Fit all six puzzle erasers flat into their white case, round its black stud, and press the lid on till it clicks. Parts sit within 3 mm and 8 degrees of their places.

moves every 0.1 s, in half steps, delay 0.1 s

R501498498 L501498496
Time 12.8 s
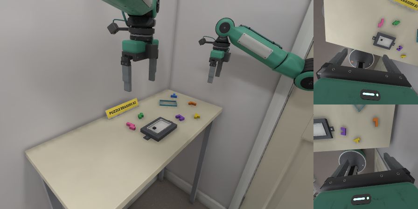C526 R573559441501600500555500583110e652537406 L493546377499600500555501584110e485479284

B503502502
B512507508
R498498496 B523513515
B534519521
B542524527
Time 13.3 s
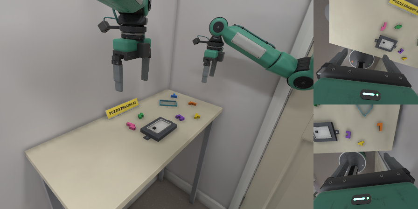C526 R559559440501600500552500586110e637537408 L481545373499600500552501586110e476479279

L494502498 B547528530
R501496496 B549529531
B546527529
B541524527
B533520522
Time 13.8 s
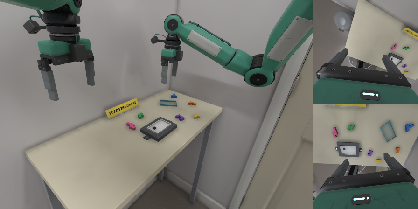C526 R514559432501600500542500591110e598537409 L444546357500600500542500591110e450479264

B523513516
B512506508
hold
hold
hold
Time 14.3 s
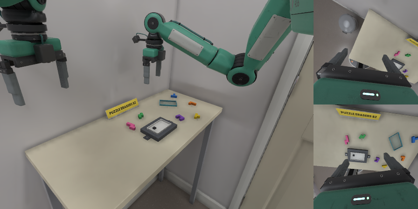C526 R504559429501600500540500592110e587537409 L436545352499600500539501592110e444479259

hold
hold
hold
hold
hold
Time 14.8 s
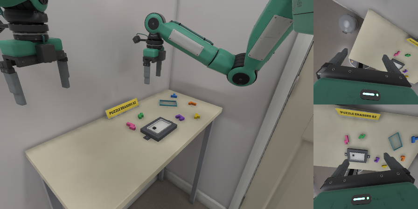C526 R503559429501600500540500592110e587537409 L435546353499600500539501592110e444479260

hold
hold
R511504506500500500460e515490516
R526512515500500500460e538480533
R544522528500504500460e561468546
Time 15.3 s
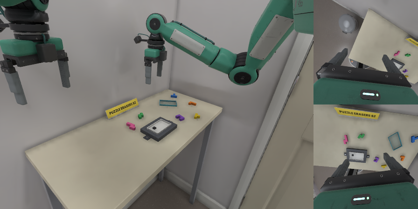C526 R506560431501600500540500592087e591535412 L435546353499600500539501592110e444479260

R560530537500506500460e576458552
R572538547500508500462e586456542
R582544554500510500500e584466521
R585548556499512502500
R588548556500512500500
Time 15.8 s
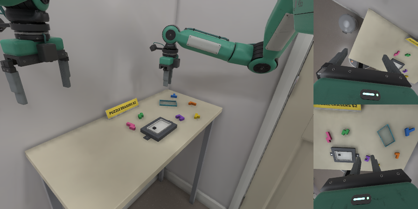C526 R524571444501600499547500588031e613526419 L436546353499600500540501592110e444479260

R587546558502512501500
R588548559502514501500
R587548558502512501500
R585546556500512500500
R582546557501512498500
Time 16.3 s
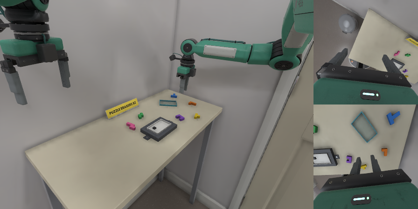C526 R547584460500600499556501583031e629522416 L435546353499600500539501592110e444479260

R579546554503510500500
R566542542502506501500
R550538530
R531530518
R514522508
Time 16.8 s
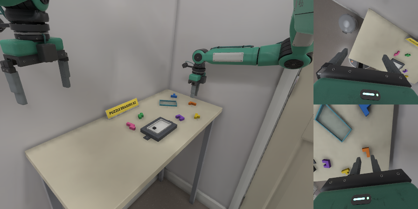C526 R563595470500600500560501580031e634520414 L436546353499600500539501592110e444479260

R504512501
hold
hold
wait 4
R501494496
hold
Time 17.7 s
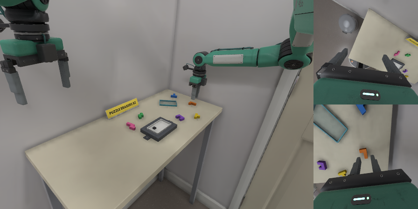C526 R563597471500600500560500580031e634520414 L435546353499600500539501592110e444479260

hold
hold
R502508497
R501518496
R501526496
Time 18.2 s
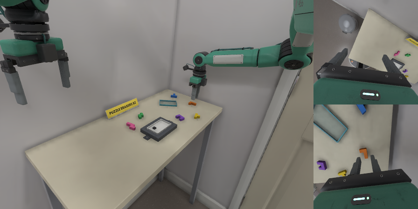C526 R563599470500600500560500580031e633521413 L435546353499600500539501592110e444479260

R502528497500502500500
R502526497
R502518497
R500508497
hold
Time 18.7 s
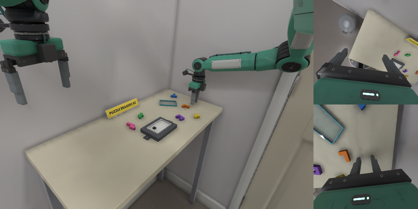C526 R563605470500600500561500579031e631523412 L435546353499600500539501592110e444479260

hold
hold
R501482498
R502466497
R502462497
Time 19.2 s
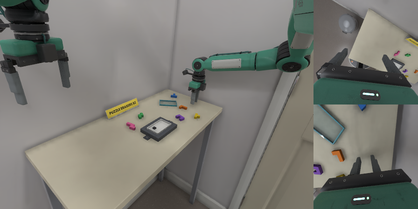C526 R563602470500600500561500579031e632522413 L435546353499600500539501592110e444479260

R502470497
R501480498
hold
hold
hold
hold
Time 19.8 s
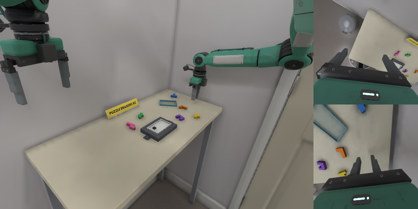C526 R563598470500600500561500579031e634521413 L435546353499600500539501592110e444479260

R490496487
R476496475
R460496463500504500500
R452496454500506500500
R449496452
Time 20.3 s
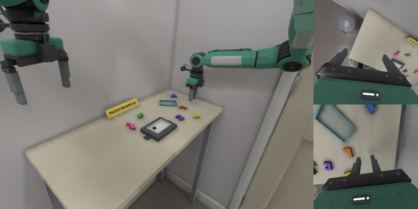C526 R556598464500600500563500578031e631524412 L435546353499600500539501592110e444479260

R455498456500502500500
R467502468
R480506480
R493504490
hold
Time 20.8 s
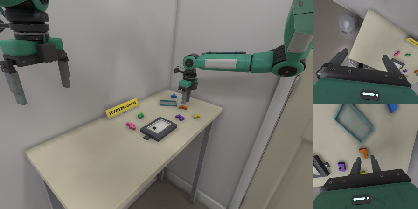C526 R548599457500600500564500577031e627527410 L435546353499600500539501592110e444479260

hold
hold
hold
R501512498
R500526500
R500530500
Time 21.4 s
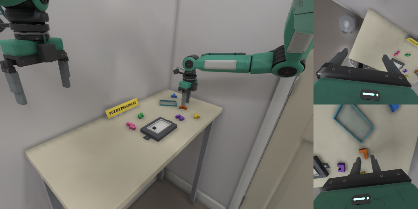C526 R548602457500600500563500577031e626528410 L435546353499600500539501592110e444479260

R501524498
R501514498
hold
hold
R502496497
R502496497500500500478
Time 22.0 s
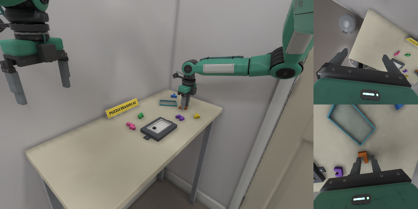C526 R548605457500600500563500577031e625529409 L435546353499600500539501592110e444479260

hold
R501498498
hold
R501496498
R501480498
R501462496502502501500
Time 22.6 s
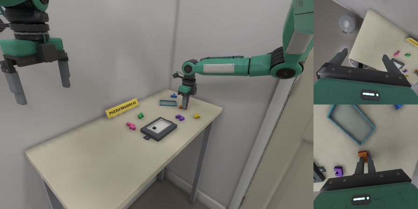C526 R548605457500600499564500577011e625528409 L435546353499600500539501592110e444479260

R495440486502514501500e505500496
R486430472500528500500e498510486
R469446444498548499500
R454470421498566499500
R445488406500576500500
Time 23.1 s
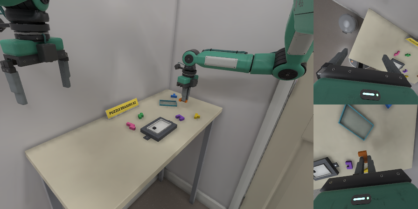C526 R544592449500600500582500558011e624533402 L436546353499600500539501592110e444479260

R442494404500578500500
R444498401500580500500
R443498402500580500500
R443498402498578499500
R443498402498576499500
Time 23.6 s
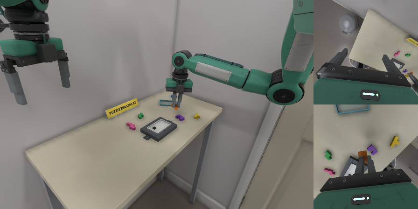C526 R528591424500600500599500490011e607547376 L435546353499600500539501592110e444479260

R445498404500574500500
R447500408500570500500
R456506419500548500500
R465514436500526500500
R482522464
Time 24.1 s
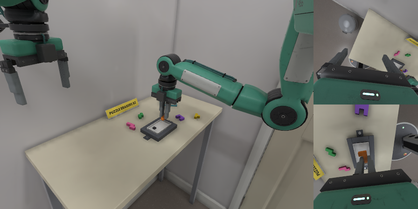C526 R514592401501600500579500438011e592550352 L435546352499600500539501592110e444479260

R494524485
hold
R503504500
hold
hold
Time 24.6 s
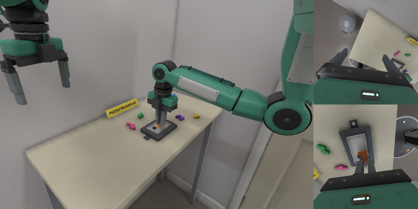C526 R513596398501600500577499436011e592550351 L435546352499600500539501592110e444479260

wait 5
R503500500
hold
hold
hold
R502500501500502500500
R503500502
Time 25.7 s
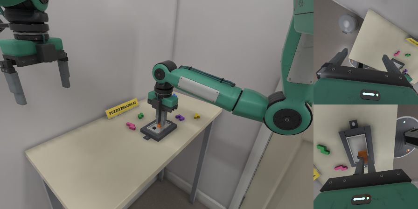C526 R513596398501600500577499436011e592550351 L435546352499600500539501592110e444479260

R504500501
R504502501
R503508500
R503512500
R501516498
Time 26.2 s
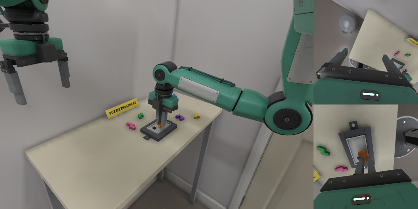C526 R513598399501600500577499436011e592550351 L435546352499600500539501592110e444479260

R501516498
R501514498e502500507
R503510500
hold
hold
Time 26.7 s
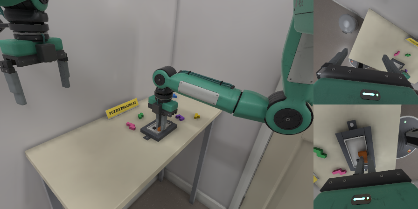C526 R514601399501600500577499436011e593550351 L435546352499600500539501592110e444479260

hold
R501500498502500501540
R501500498502500501540
R501498498499500502539
hold
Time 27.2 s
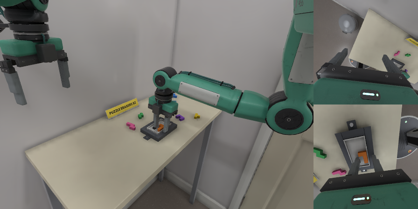C526 R514602399500600500577500436057e593550351 L435546352499600500539501592110e444479260

R500498500500500500500
hold
R503490500
R503472502
R507462520
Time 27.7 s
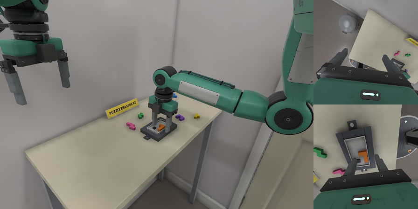C526 R514599399500600500577500436056e593550351 L435546352499600500539501592110e444479260

R512460547500496500500
R522470577500490500500
R528486603500484500500
R531496616500480500500e509496594
R531498618500478500500
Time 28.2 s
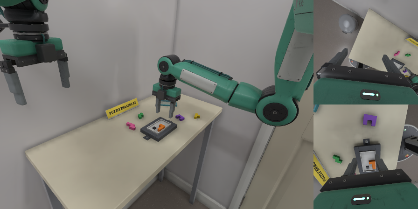C526 R519593420500600500583500444056e594550367 L435546352499600500539501592110e444479260

R533498620500478500500
R531498618502476501500
R531498618502476501500
R531498616502478501500
R531498616501478498500
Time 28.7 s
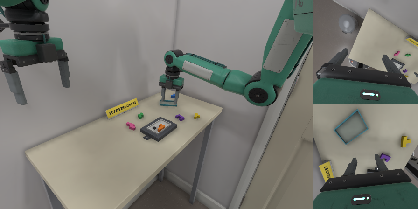C526 R527594452500600499593500463056e596545390 L435546353499600500539501592110e444479260

R531496618501478498500
R531496616502478501500
R531496616502480501500
R527500600502486501500
R524508585503492500500
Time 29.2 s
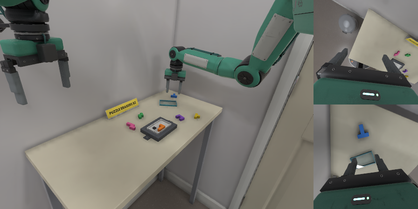C526 R535594483500600499598500480056e594536411 L435546353499600500539501592110e444479260

R517516558
R508520529500498500500
R504516508
R503506500
R501498498503500500500
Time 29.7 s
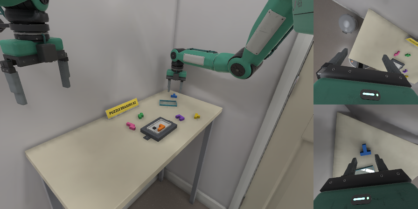C526 R537598491500600499598500482056e591532416 L435546353499600500539501592110e444479259

hold
hold
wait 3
R501496496
R499496494
hold
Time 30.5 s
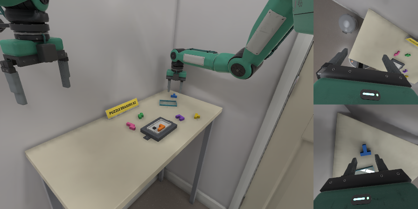C526 R537598491500600500598500482056e591533416 L435546353499600500539501592110e444479259

hold
hold
R503512500
R503528500
R504532498
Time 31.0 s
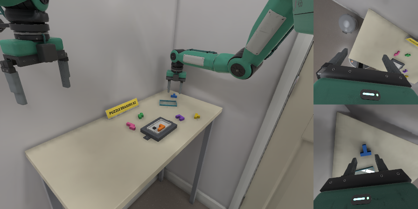C526 R537601491500600500598500482056e590533416 L435546353499600500539501592110e444479259

R501526498
R501514498
hold
hold
R501496496
R501496496500500500477
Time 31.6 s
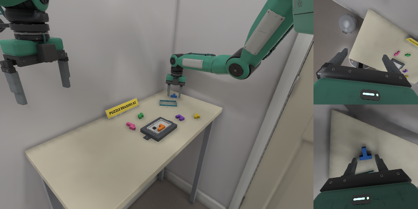C526 R537605492500600500598500482056e589533416 L435546353499600500539501592110e444479259

hold
hold
hold
R502494497
R501480498
R501462496
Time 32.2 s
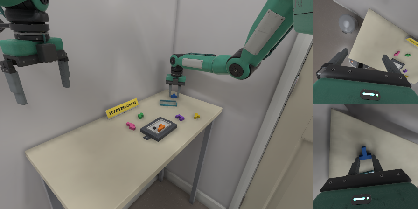C526 R537605491500600500598500483037e590533416 L435546353499600500539501592110e444479259

R498444483500502500500e517500500
R492434464500506500500e522506491
R482450431500510500500
R470474400499516502500
R464492381499518502500
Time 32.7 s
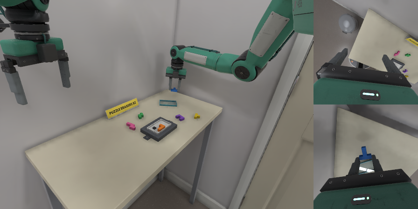C526 R534592482500600500597500477037e595537409 L436546353499600499539501592110e444479259

R464496381498520499500
R464500381498520499500
R463500382500520500500
R464500381500520500500
R464498381499520502500
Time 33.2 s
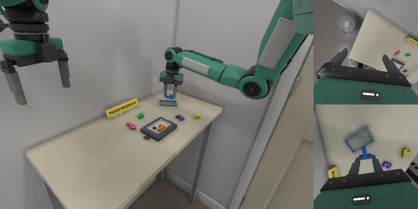C526 R524592451500600500592500460037e594546388 L435546353499600500539501592110e444479260

R464498381497520500500
R464498381498520499500e482516424
R465498384500520500500e484512425
R466498385500520500500e482508421
R466498385500518500500e479506422
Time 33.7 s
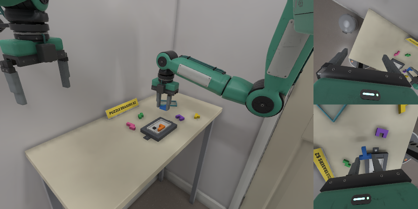C526 R515592420500600500582500443037e591550367 L435546353499600500539501592110e444479260

R467500388500514500500
R474508408500508500500
R480514430499504502500
R489520462
R496522485
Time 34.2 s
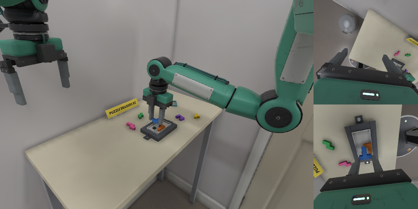C526 R507594397500600500577500436037e588550352 L435546352499600500539501592110e444479260

R501516496
hold
hold
R503498500
hold
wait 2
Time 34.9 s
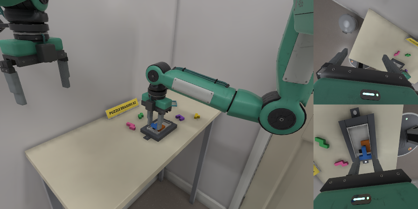C526 R507597396500600500577500436037e588550351 L435546352499600500539501592110e444479260

hold
hold
R502498501
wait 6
R501502498
R501504496
R501508496
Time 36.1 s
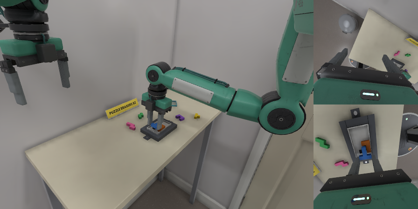C526 R507597396500600500577500436037e588550351 L435546352499600500539501592110e444479260

R501510498
R503512500
R503512500
R503510500
R500508500
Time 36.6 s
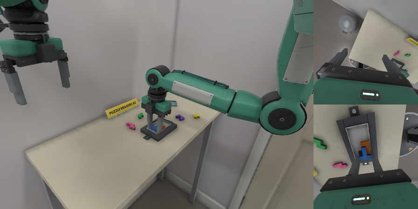C526 R507601396500600500577500436037e589550351 L435546352499600500539501592110e444479260

hold
hold
hold
R503498500500500500519
hold
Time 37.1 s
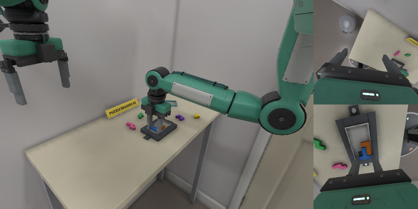C526 R507601396500600500577500436041e588550351 L435546352499600500539501592110e444479260

hold
hold
R501490498
R498474499
R483462510500496500500e478500523
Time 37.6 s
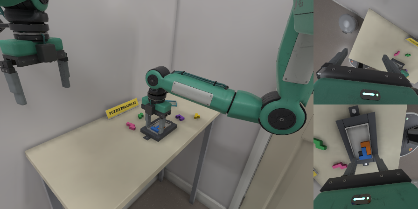C526 R507599396500600500577500436056e588550351 L435546352499600500539501592110e444479260

R459458524500490500500e455500544
R433468542501484498500e431498558
R413484552500480500500e414494568
R410500553500480500500e414488568
R424510545500486500500
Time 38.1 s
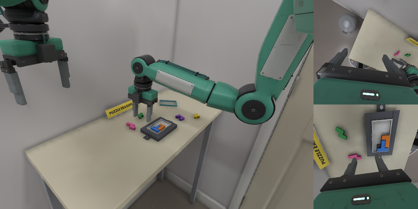C526 R489594407500600500585500448056e571549366 L435546353499600500539501592110e444479260

R450518530500492500500
R474520515
R492516504
R500508500
hold
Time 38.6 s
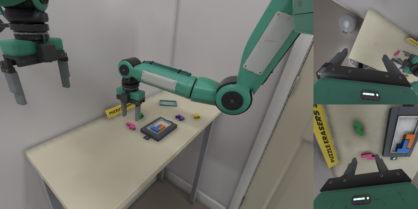C526 R481598411501600500587499451056e564547370 L435546352499600500539501592110e444479260

hold
hold
hold
R503506500
R504516501502498501500
R504524501
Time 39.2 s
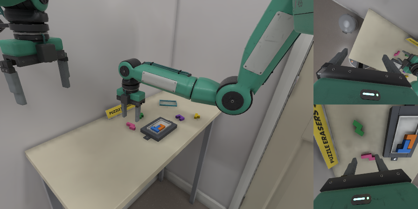C526 R481600411500600500587500451056e565547370 L435546352499600500539501592110e444479260

R506528499
R503524500
R501516498
R501506498
hold
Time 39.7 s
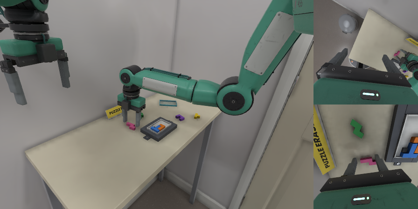C526 R482606411500600500587500452056e565548370 L435546352499600500539501592110e444479260

hold
hold
R501500498500500500477
hold
R501498498
hold
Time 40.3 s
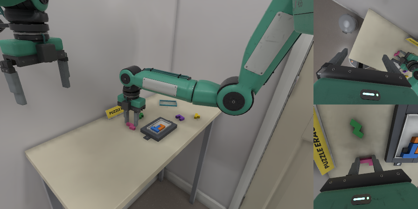C526 R482606411500600500587500452038e565548370 L435546352499600500539501592110e444479260

R503488500
R503474500
R503462500500488500500
R505454496500468500500
R514454495500450500500
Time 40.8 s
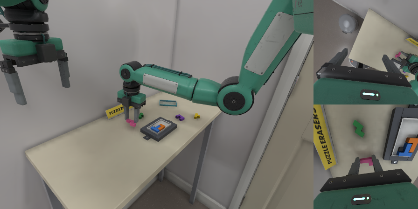C526 R482599411500600500592500461038e566548371 L435546352499600500539501592110e444479260

R523460492500436500500
R532470491500428500500e542498551
R538480489500426500500e549496552
R545490486500426500500e553494550
R546496485500426500500
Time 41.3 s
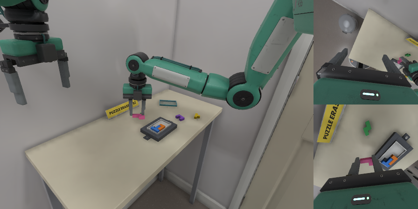C526 R490592409500600500597500524038e579547383 L435546353499600500539501592110e444479260

R546498485500426500500
R544498485500428500500
R541504486500438500500
R541514486498454499500
R534520488500472500500
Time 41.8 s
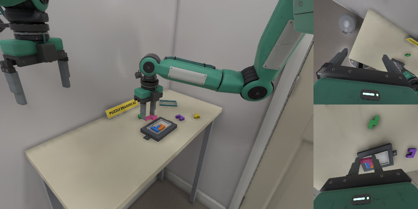C526 R501593405500600500568500574038e593544393 L435546353499600500539501592110e444479260

R520522493500488500500
R505516496
R501508498
hold
hold
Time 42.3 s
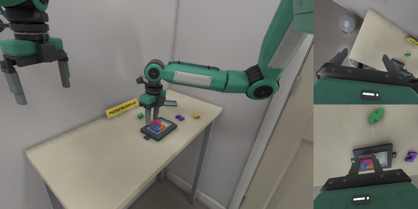C526 R504597405500600500564500577038e596544394 L435546353499600500539501592110e444479260

hold
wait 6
R500500497
R497504498
R497506498
R500508497
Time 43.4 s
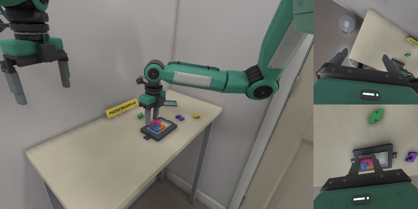C526 R503598405500600500564500577038e595544393 L435546353499600500539501592110e444479260

R501510498
R501512498
R501510498
R501508498
R501504498
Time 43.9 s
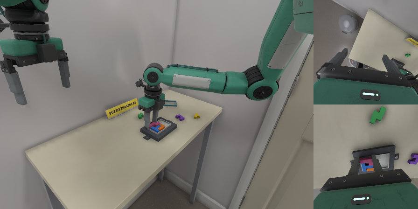C526 R503601405500600500564500577038e595544393 L435546353499600500539501592110e444479260

hold
hold
R501498498500500500510
R501498498500500500506
hold
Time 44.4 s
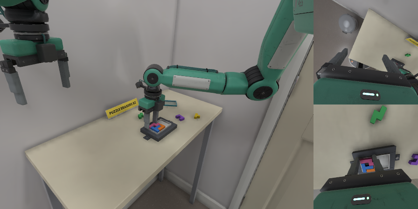C526 R503602405500600500564500577046e595544393 L435546353499600500539501592110e444479260

hold
R503494500
R504480501
R509466504500502500500
R528460519500506500500
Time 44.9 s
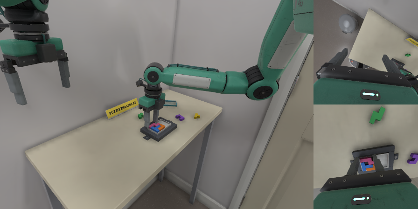C526 R504598405500600500564500577044e596544393 L435546353499600500539501592110e444479260

R554462535500512500500
R579476552500518500500
R595490566500524500500
R600498570500524500500
R597502568500524500500
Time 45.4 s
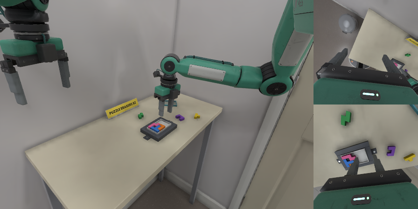C526 R524593420500600500576501565044e614539396 L436546353499600500539501592110e444479260

R581508558501518498500
R562516544501510498500
R538522526
R518522509500502500500
R507514500
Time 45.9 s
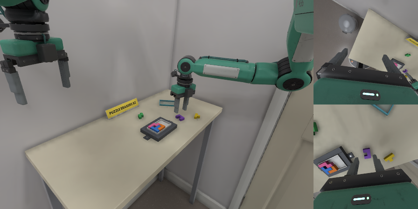C526 R538597430500600500582500558044e624536396 L435546353499600500539501592110e444479260

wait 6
R500498497
hold
hold
R501496496
hold
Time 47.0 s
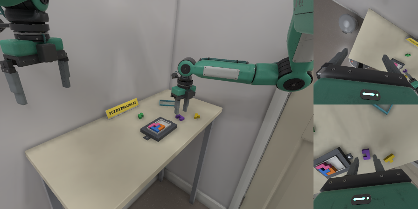C526 R538598430500600500582500557044e624536396 L435546353499600500539501592110e444479260

R501500498
R502514501
R502528501
R503532500
R501526498
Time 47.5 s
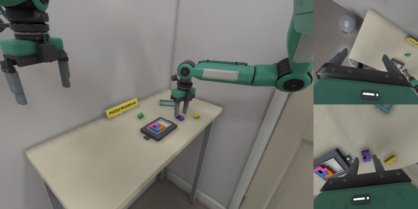C526 R538603430500600500582500557044e624536395 L435546353499600500539501592110e444479260

R501514498
hold
hold
hold
R501498498502500501477
hold
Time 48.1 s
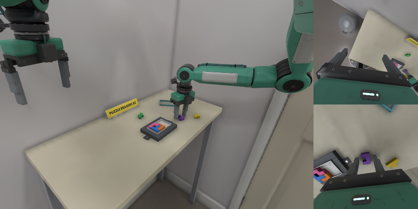C526 R538605430500600500582500557038e623537395 L435546353499600500539501592110e444479260

R502498497
hold
R501490498
R501474498
R501458496500510500500
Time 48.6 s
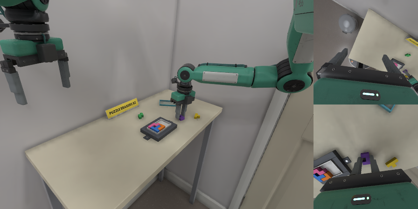C526 R538603430500600500582500557025e624536395 L435546353499600500539501592110e444479260

R496448492498526499500
R489450484498546499500
R479458474500560500500
R472472464500568500500
R467484458500572500500
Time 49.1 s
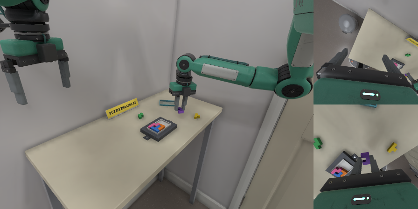C526 R534592426500600500598500518025e618542386 L435546353499600500539501592110e444479260

R465494454500572500500
R464498455501572498500
R464498455500572500500
R465498456500568500500
R468504459500558500500e446512439
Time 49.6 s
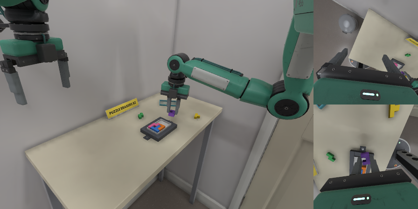C526 R525592414500600500589500454025e602549365 L435546353499600500539501592110e444479260

R469512462500542500500e456508455
R477518470500526500500
R489522484
R496516495
R501508498
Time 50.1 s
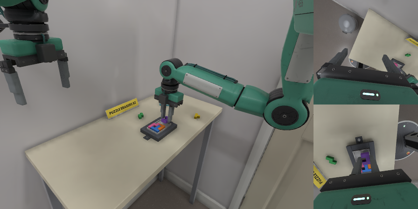C526 R519597408500600500577500436025e596550357 L435546352499600500539501592110e444479260

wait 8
R503498500
hold
hold
hold
R502502501
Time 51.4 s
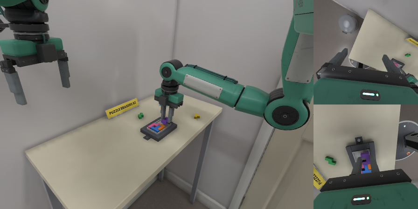C526 R520597408500600500577500436025e597550357 L435546352499600500539501592110e444479260

R502504501
R500508500
R501510498
R501512498
R501512498
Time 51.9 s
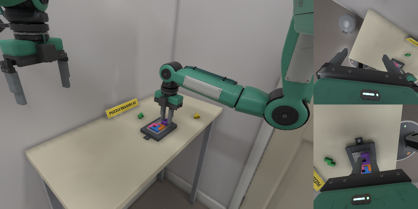C526 R519599409500600500577500436025e597550357 L435546352499600500539501592110e444479260

R501510498
R501508498
hold
hold
hold
R501500498500500500510
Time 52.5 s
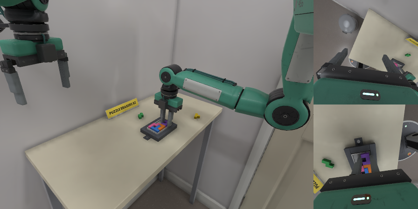C526 R519601409500600500577500436025e597550357 L435546352499600500539501592110e444479260

R501500498500500500505
hold
hold
R503490500
R502474501
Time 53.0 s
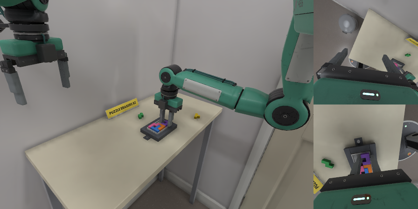C526 R519601409500600500577500436030e597550357 L435546352499600500539501592110e444479260

R491462508500492500500
R476458522500476500500
R461466536500458500500
R447482548500442500500
R442494554500432500500e465486606
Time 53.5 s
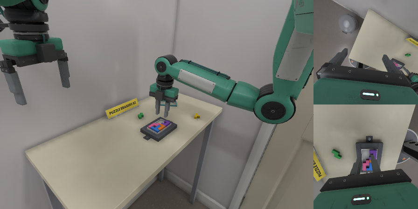C526 R511593416500600500592500460030e591550370 L435546352499600500539501592110e444479260

R441498556500428500500
R441498556502428501500
R440498553502430501500
R446502549500442500500
R452512544499460502500
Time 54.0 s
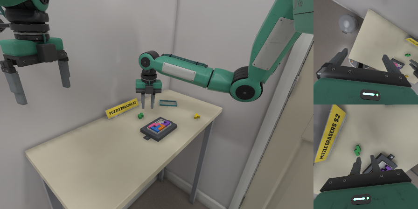C526 R496594431501600500598499521030e581544394 L435546353499600500539501592110e444479260

R466518532500478503500
R482520514
R495514504
R500506497500500500500
hold
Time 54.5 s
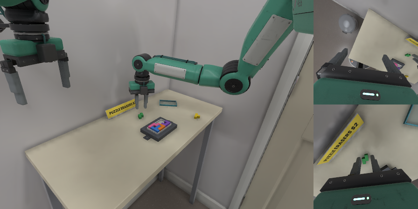C526 R491598435500600500595500531030e576542398 L435546353499600500539501592110e444479260

hold
R501498498
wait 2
R503506500
R503516500
R503526500
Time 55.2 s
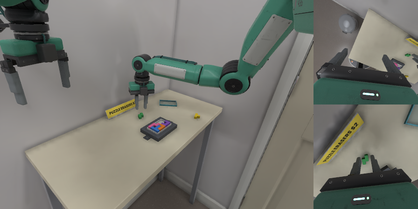C526 R491600436500600500595500531030e576542398 L435546353499600500539501592110e444479260

R503528500
R501522498
R501514498
R501506498
hold
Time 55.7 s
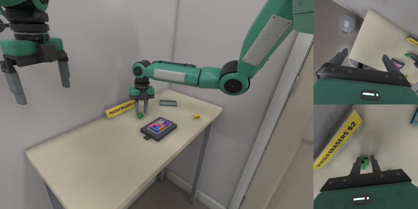C526 R491606436500600500595500531030e575542397 L435546353499600500539501592110e444479260

hold
hold
hold
R501498498500500500479
hold
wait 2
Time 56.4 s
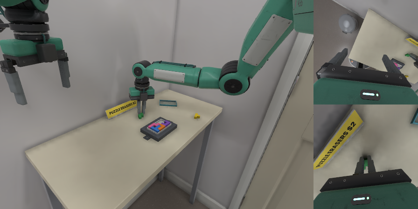C526 R491606436500600500595500531012e575542397 L435546353499600500539501592110e444479260

R501490498
R501476498
R506456495500494500500
R513440490500484500500
R529442474502468501500
R556456452502454501500
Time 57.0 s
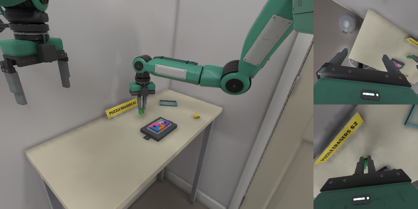C526 R492596435500600500592500538012e580542399 L435546353499600500539501592110e444479260

R577478438500446500500
R584490435498444499500
R573504440498454499500
R555516454500470500500
R536522469500484500500
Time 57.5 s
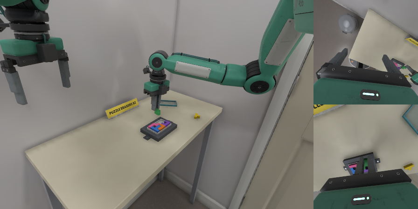C526 R510593420500600500567500574012e602541399 L436546353499600500539501592110e444479260

R516522485
R505516494
R502508497
hold
hold
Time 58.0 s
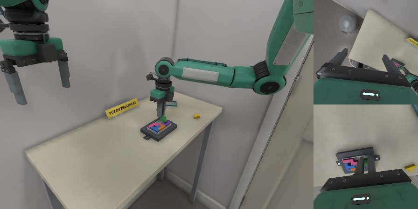C526 R514597417500600500564500577012e605541398 L435546353499600500539501592110e444479260

hold
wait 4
R501500498500498500500
R500502500500496500500
R500506500
R501510498
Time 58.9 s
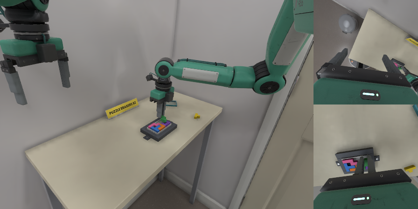C526 R513598418500600500562500578012e605541399 L435546353499600500539501592110e444479260

R502512497
R502512497
R501510498
R500508497
hold
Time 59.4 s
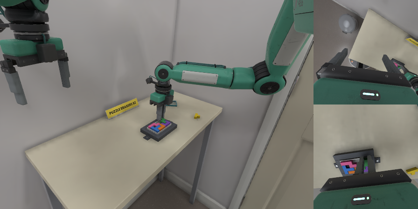C526 R513601418500600500562500578012e604541398 L435546353499600500539501592110e444479260

hold
hold
R501498498500500500521
hold
hold
hold
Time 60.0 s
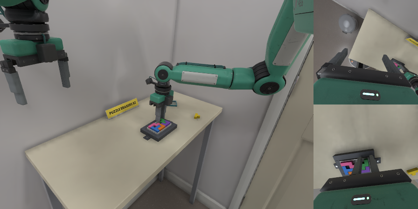C526 R513602417500600500562500578033e604541398 L435546353499600500539501592110e444479260

R503488500
R506474499
R518462503500508500500
R537458510500522500500
R557466520500542500500
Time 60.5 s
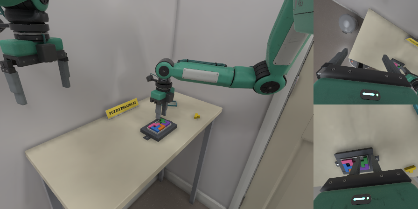C526 R516596418500600499566500575033e608540398 L435546353499600500539501592110e444479260

R571484526500560500500
R580496527500572500500
R581500528501574498500
R583498530501574498500
R580498530500574500500
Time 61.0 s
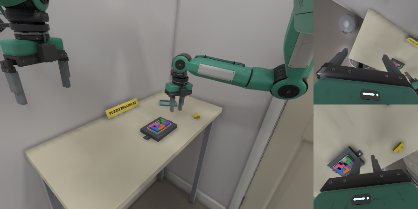C526 R535593426500600500596500526033e621541385 L435546353499600500539501592110e444479260

R581500528500572500500e526504449
R581500528500572500500
R577504528501560498500
R566512525501538498500
R550518517500520500500
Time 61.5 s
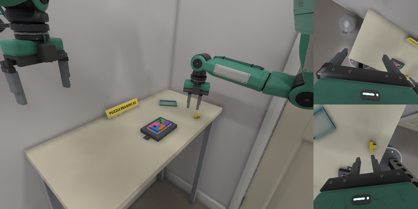C526 R556594434500600500594500466033e627542372 L436546353499600500539501592110e444479260

R528522509
R510518503
hold
hold
hold
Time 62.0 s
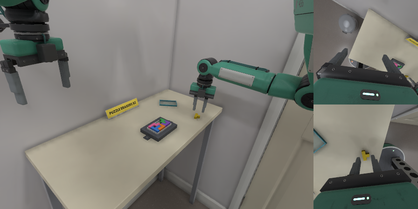C526 R561598436500600500592500461033e628541371 L435546353499600500539501592110e444479260

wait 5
R500498497
hold
hold
hold
R504514498500500500511
R504528501
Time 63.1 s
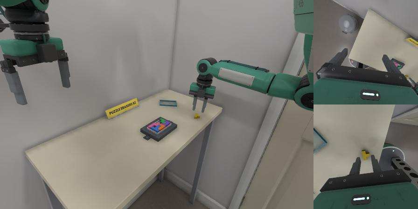C526 R561599436500600500592500462036e628541371 L435546353499600500539501592110e444479260

R503532500
R501526498
R501516498
R501504498
hold
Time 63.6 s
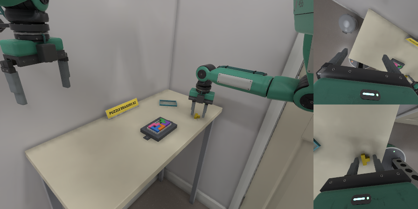C526 R561605436500600500592500462044e627542371 L435546353499600500539501592110e444479260

hold
R501498498500500500477
hold
hold
hold
R502494497
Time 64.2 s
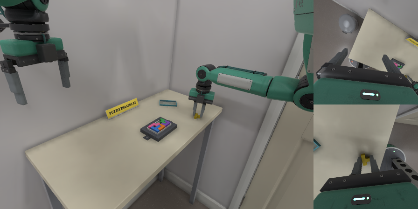C526 R561605436500600500592500462025e627542371 L435546353499600500539501592110e444479260

R502478497
R498460496
R483442490501504498500
R461434478501510498500
R428452459500516500500
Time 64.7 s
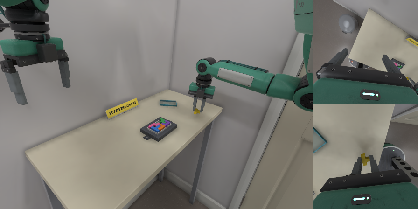C526 R557594434500600500591500458025e625543371 L436546353499600500539501592110e444479260

R404478445500518500500e425528486
R388494439500520500500e413528482
R384496438500522500500
R387498438499522502500
R393498440499520502500
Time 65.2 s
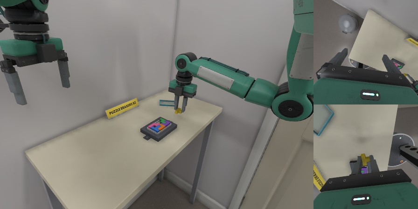C526 R529592419500600500582500442025e603549365 L435546353499600500539501592110e444479260

R408504449499514502500
R427512460500508500500
R460520477502504501500
R484524491
R500516497
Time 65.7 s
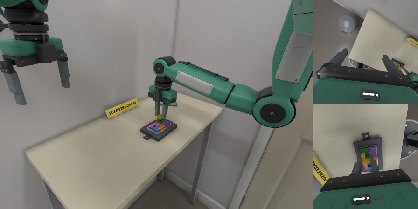C526 R513596411500600500577500436025e590551360 L435546352499600500539501592110e444479260

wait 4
R501498498
hold
hold
R500500497
R500504497
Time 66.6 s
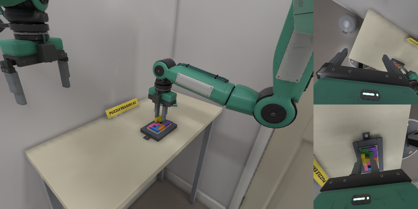C526 R513597411500600500577500436025e590551359 L435546352499600500539501592110e444479260

R500508497
R501510498
R501510498
R503508500e498500509
Re498500509
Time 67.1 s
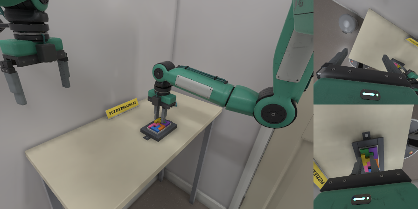C526 R513600411500600500577500436025e590551360 L435546352499600500539501592110e444479260

R501500498
hold
hold
R503498500500500500540
R503498500500500500540
R500498500500500500540
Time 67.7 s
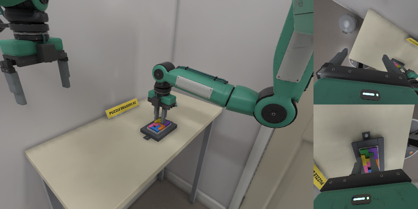C526 R513600411500600500577500436044e591551360 L435546352499600500539501592110e444479260

R501498498500500500525
R501498498
hold
R502496501
R502480504
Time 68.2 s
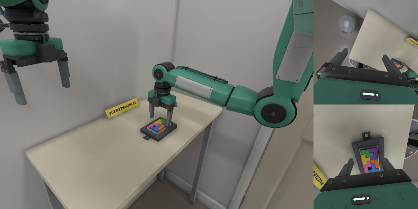C526 R513600411500600500577500436079e590551360 L435546352499600500539501592110e444479260

R505466514500502500500
R512464541500514500500
R519474574500528500500
R525486604500546500500e466498542
R528494619500560500500e458496549
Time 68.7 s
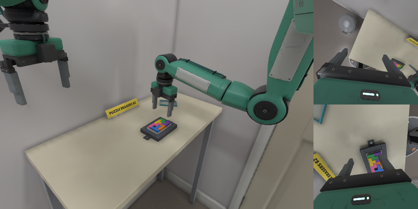C526 R516593425500600500563500422079e586550366 L435546352499600500539501592110e444479260

R532498624500566500500e453492550
R532498627500566500500e448488556
R530498620500564500500e449486562
R528500619501562498500e451482566
R524508601501546498500e463480562
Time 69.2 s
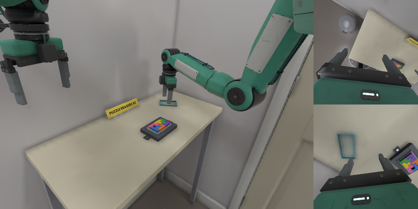C526 R524593458500600499509499400079e574547381 L435546353499600500539501592110e444479260

R520518580503526500500
R514526545502512501500
R507524518
R503514502
hold
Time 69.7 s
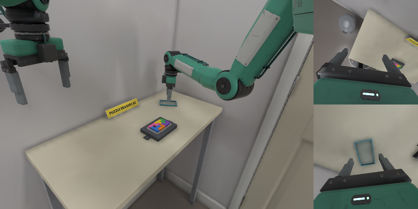C526 R527599470500600499496499400079e571545388 L435546353499600500539501592110e444479260

hold
hold
hold
R502506497
R504516495
R505524496500498500500
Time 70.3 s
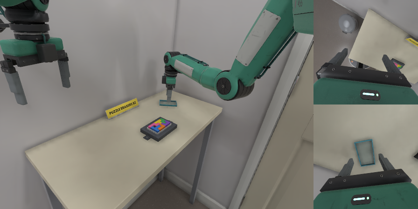C526 R527600470500600500496500400079e571545388 L435546353499600500539501592110e444479260

R504526498
R502524497
R502516497
R502506497
R501500498
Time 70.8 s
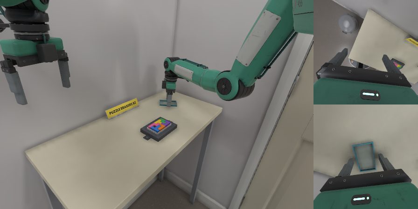C526 R527607469500600500497500400079e572545388 L435546353499600500539501592110e444479260

hold
hold
R500496497501500498472
hold
R501498496500500500500
R502498497
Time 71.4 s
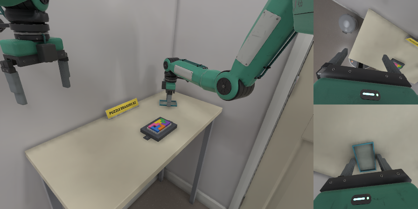C526 R527607469500600500497500400058e571545388 L435546353499600500539501592110e444479260

R502494497
R501480498
R501460496500498500500
R498438483500490500500
R494430461500480500500
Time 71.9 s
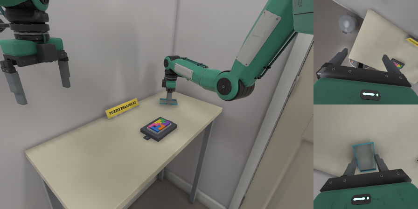C526 R527601469500600500498500400058e572545387 L435546353499600500539501592110e444479260

R485448424500466500500e525514464
R478476393500454500500
R474492375500446500500
R472496371500444500500
R473498372500446500500e539510444
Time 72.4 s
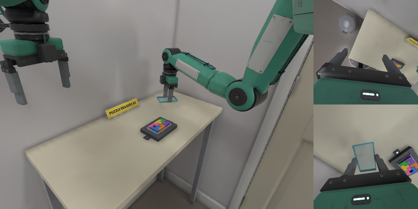C526 R522592446500600501535501406058e581550372 L435546353499600500539501592110e444479260

R475500374499446502500e539506452
R474500375497448500500e534504455
R476500379498452499500e527502460
R480506397500466500500
R484514421499480502500
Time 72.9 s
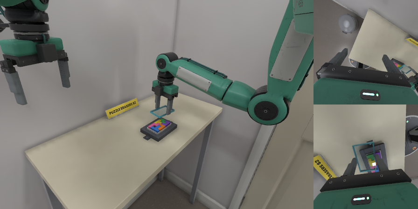C526 R515593414501600500573500432058e590551360 L435546353499600500539501592110e444479260

R490522453
R497524480
R501516496
hold
hold
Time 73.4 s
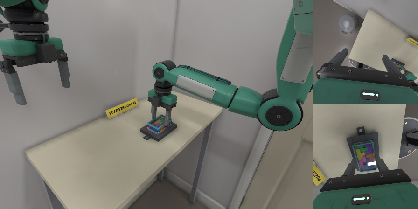C526 R513597405500600500577500436058e591551356 L435546353499600500539501592110e444479260

R503498500
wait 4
R500500500
R498504499500498500500
R500508500
R501510498
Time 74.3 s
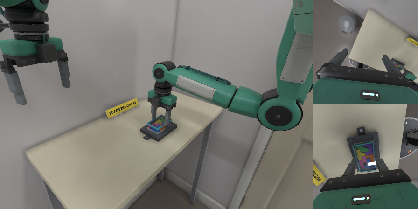C526 R512598406500600500577500437058e591551356 L435546352499600500539501592110e444479260

R501510498
R501510498
R501510498
R501512498
R501514498
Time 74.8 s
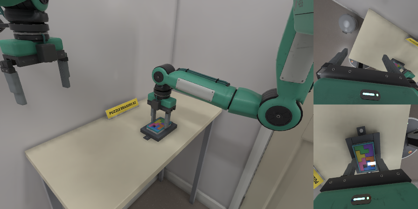C526 R512601406500600500577500437058e591550356 L435546352499600500539501592110e444479260

R503518500500500500500
R503520500
R503522500
hold
hold
R503522500
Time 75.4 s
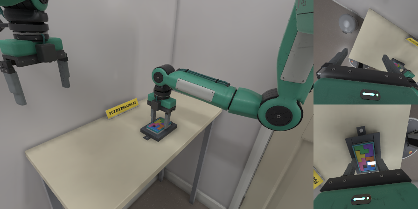C526 R512601406500600500577500437058e591551356 L435546352499600500539501592110e444479260

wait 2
R503510500
R503500500
R503496500
R503492500
R503490500
hold
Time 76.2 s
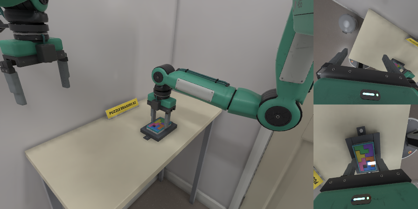C526 R512601406500600500577499437058e591551356 L435546353499600500539501592110e444479260

hold
hold
hold
R501504498
R501508498
hold
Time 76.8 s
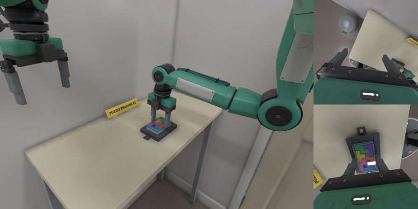C526 R513601406500600500577500437058e591551356 L435546352499600500539501592110e444479260

hold
hold
R501500498500500500540
R501500498500500500540
R501500498500500500540
R501500498500500500531
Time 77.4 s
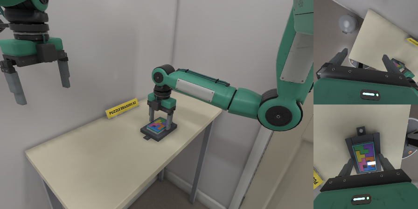C526 R512601406500600500577500437098e591551356 L435546352499600500539501592110e444479260

hold
hold
R503486500e501500508
R503464500
R503436500
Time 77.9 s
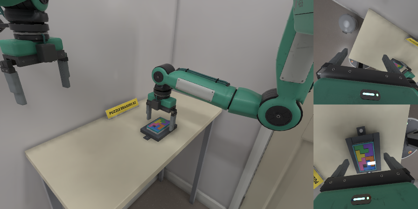C526 R513598406501600500577499437110e591551357 L435546352499600500539501592110e444479260

R501410498
R501400498
R501404498e477500518
R501420498e477500520
R503442500500500500500e482500517
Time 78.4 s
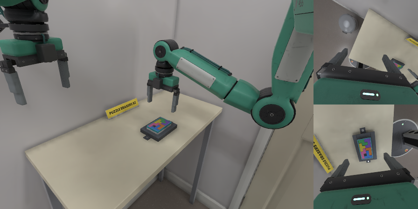C526 R512575406500600500577500437110e587551359 L435546352499600500539501592110e444479260

R501466498e488500513
hold
hold
R503500500
hold
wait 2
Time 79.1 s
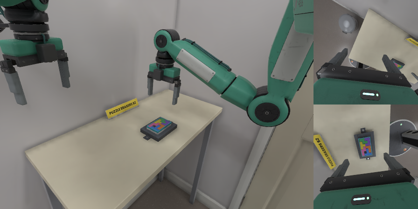C526 R513571406500600500577500437110e586551361 L435546352499600500539501592110e444479260

Re503500512
R503498500
hold
hold
hold
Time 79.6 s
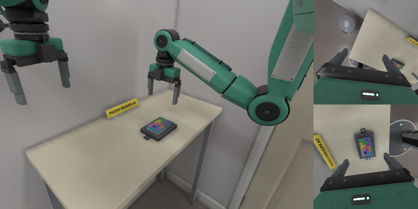C526 R513571406500600500577500436110e587551362 L435546353499600500539501592110e444479260

hold
hold
hold
hold
hold
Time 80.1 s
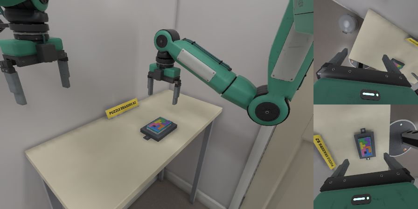C526 R513571406500600500577500437110e587551362 L435546352499600500539501592110e444479260

hold
hold
hold
hold
hold
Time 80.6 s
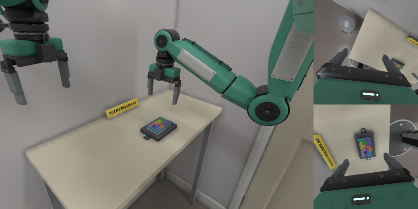C526 R513571406500600500577500437110e587551362 L435546352499600500539501592110e444479260

done
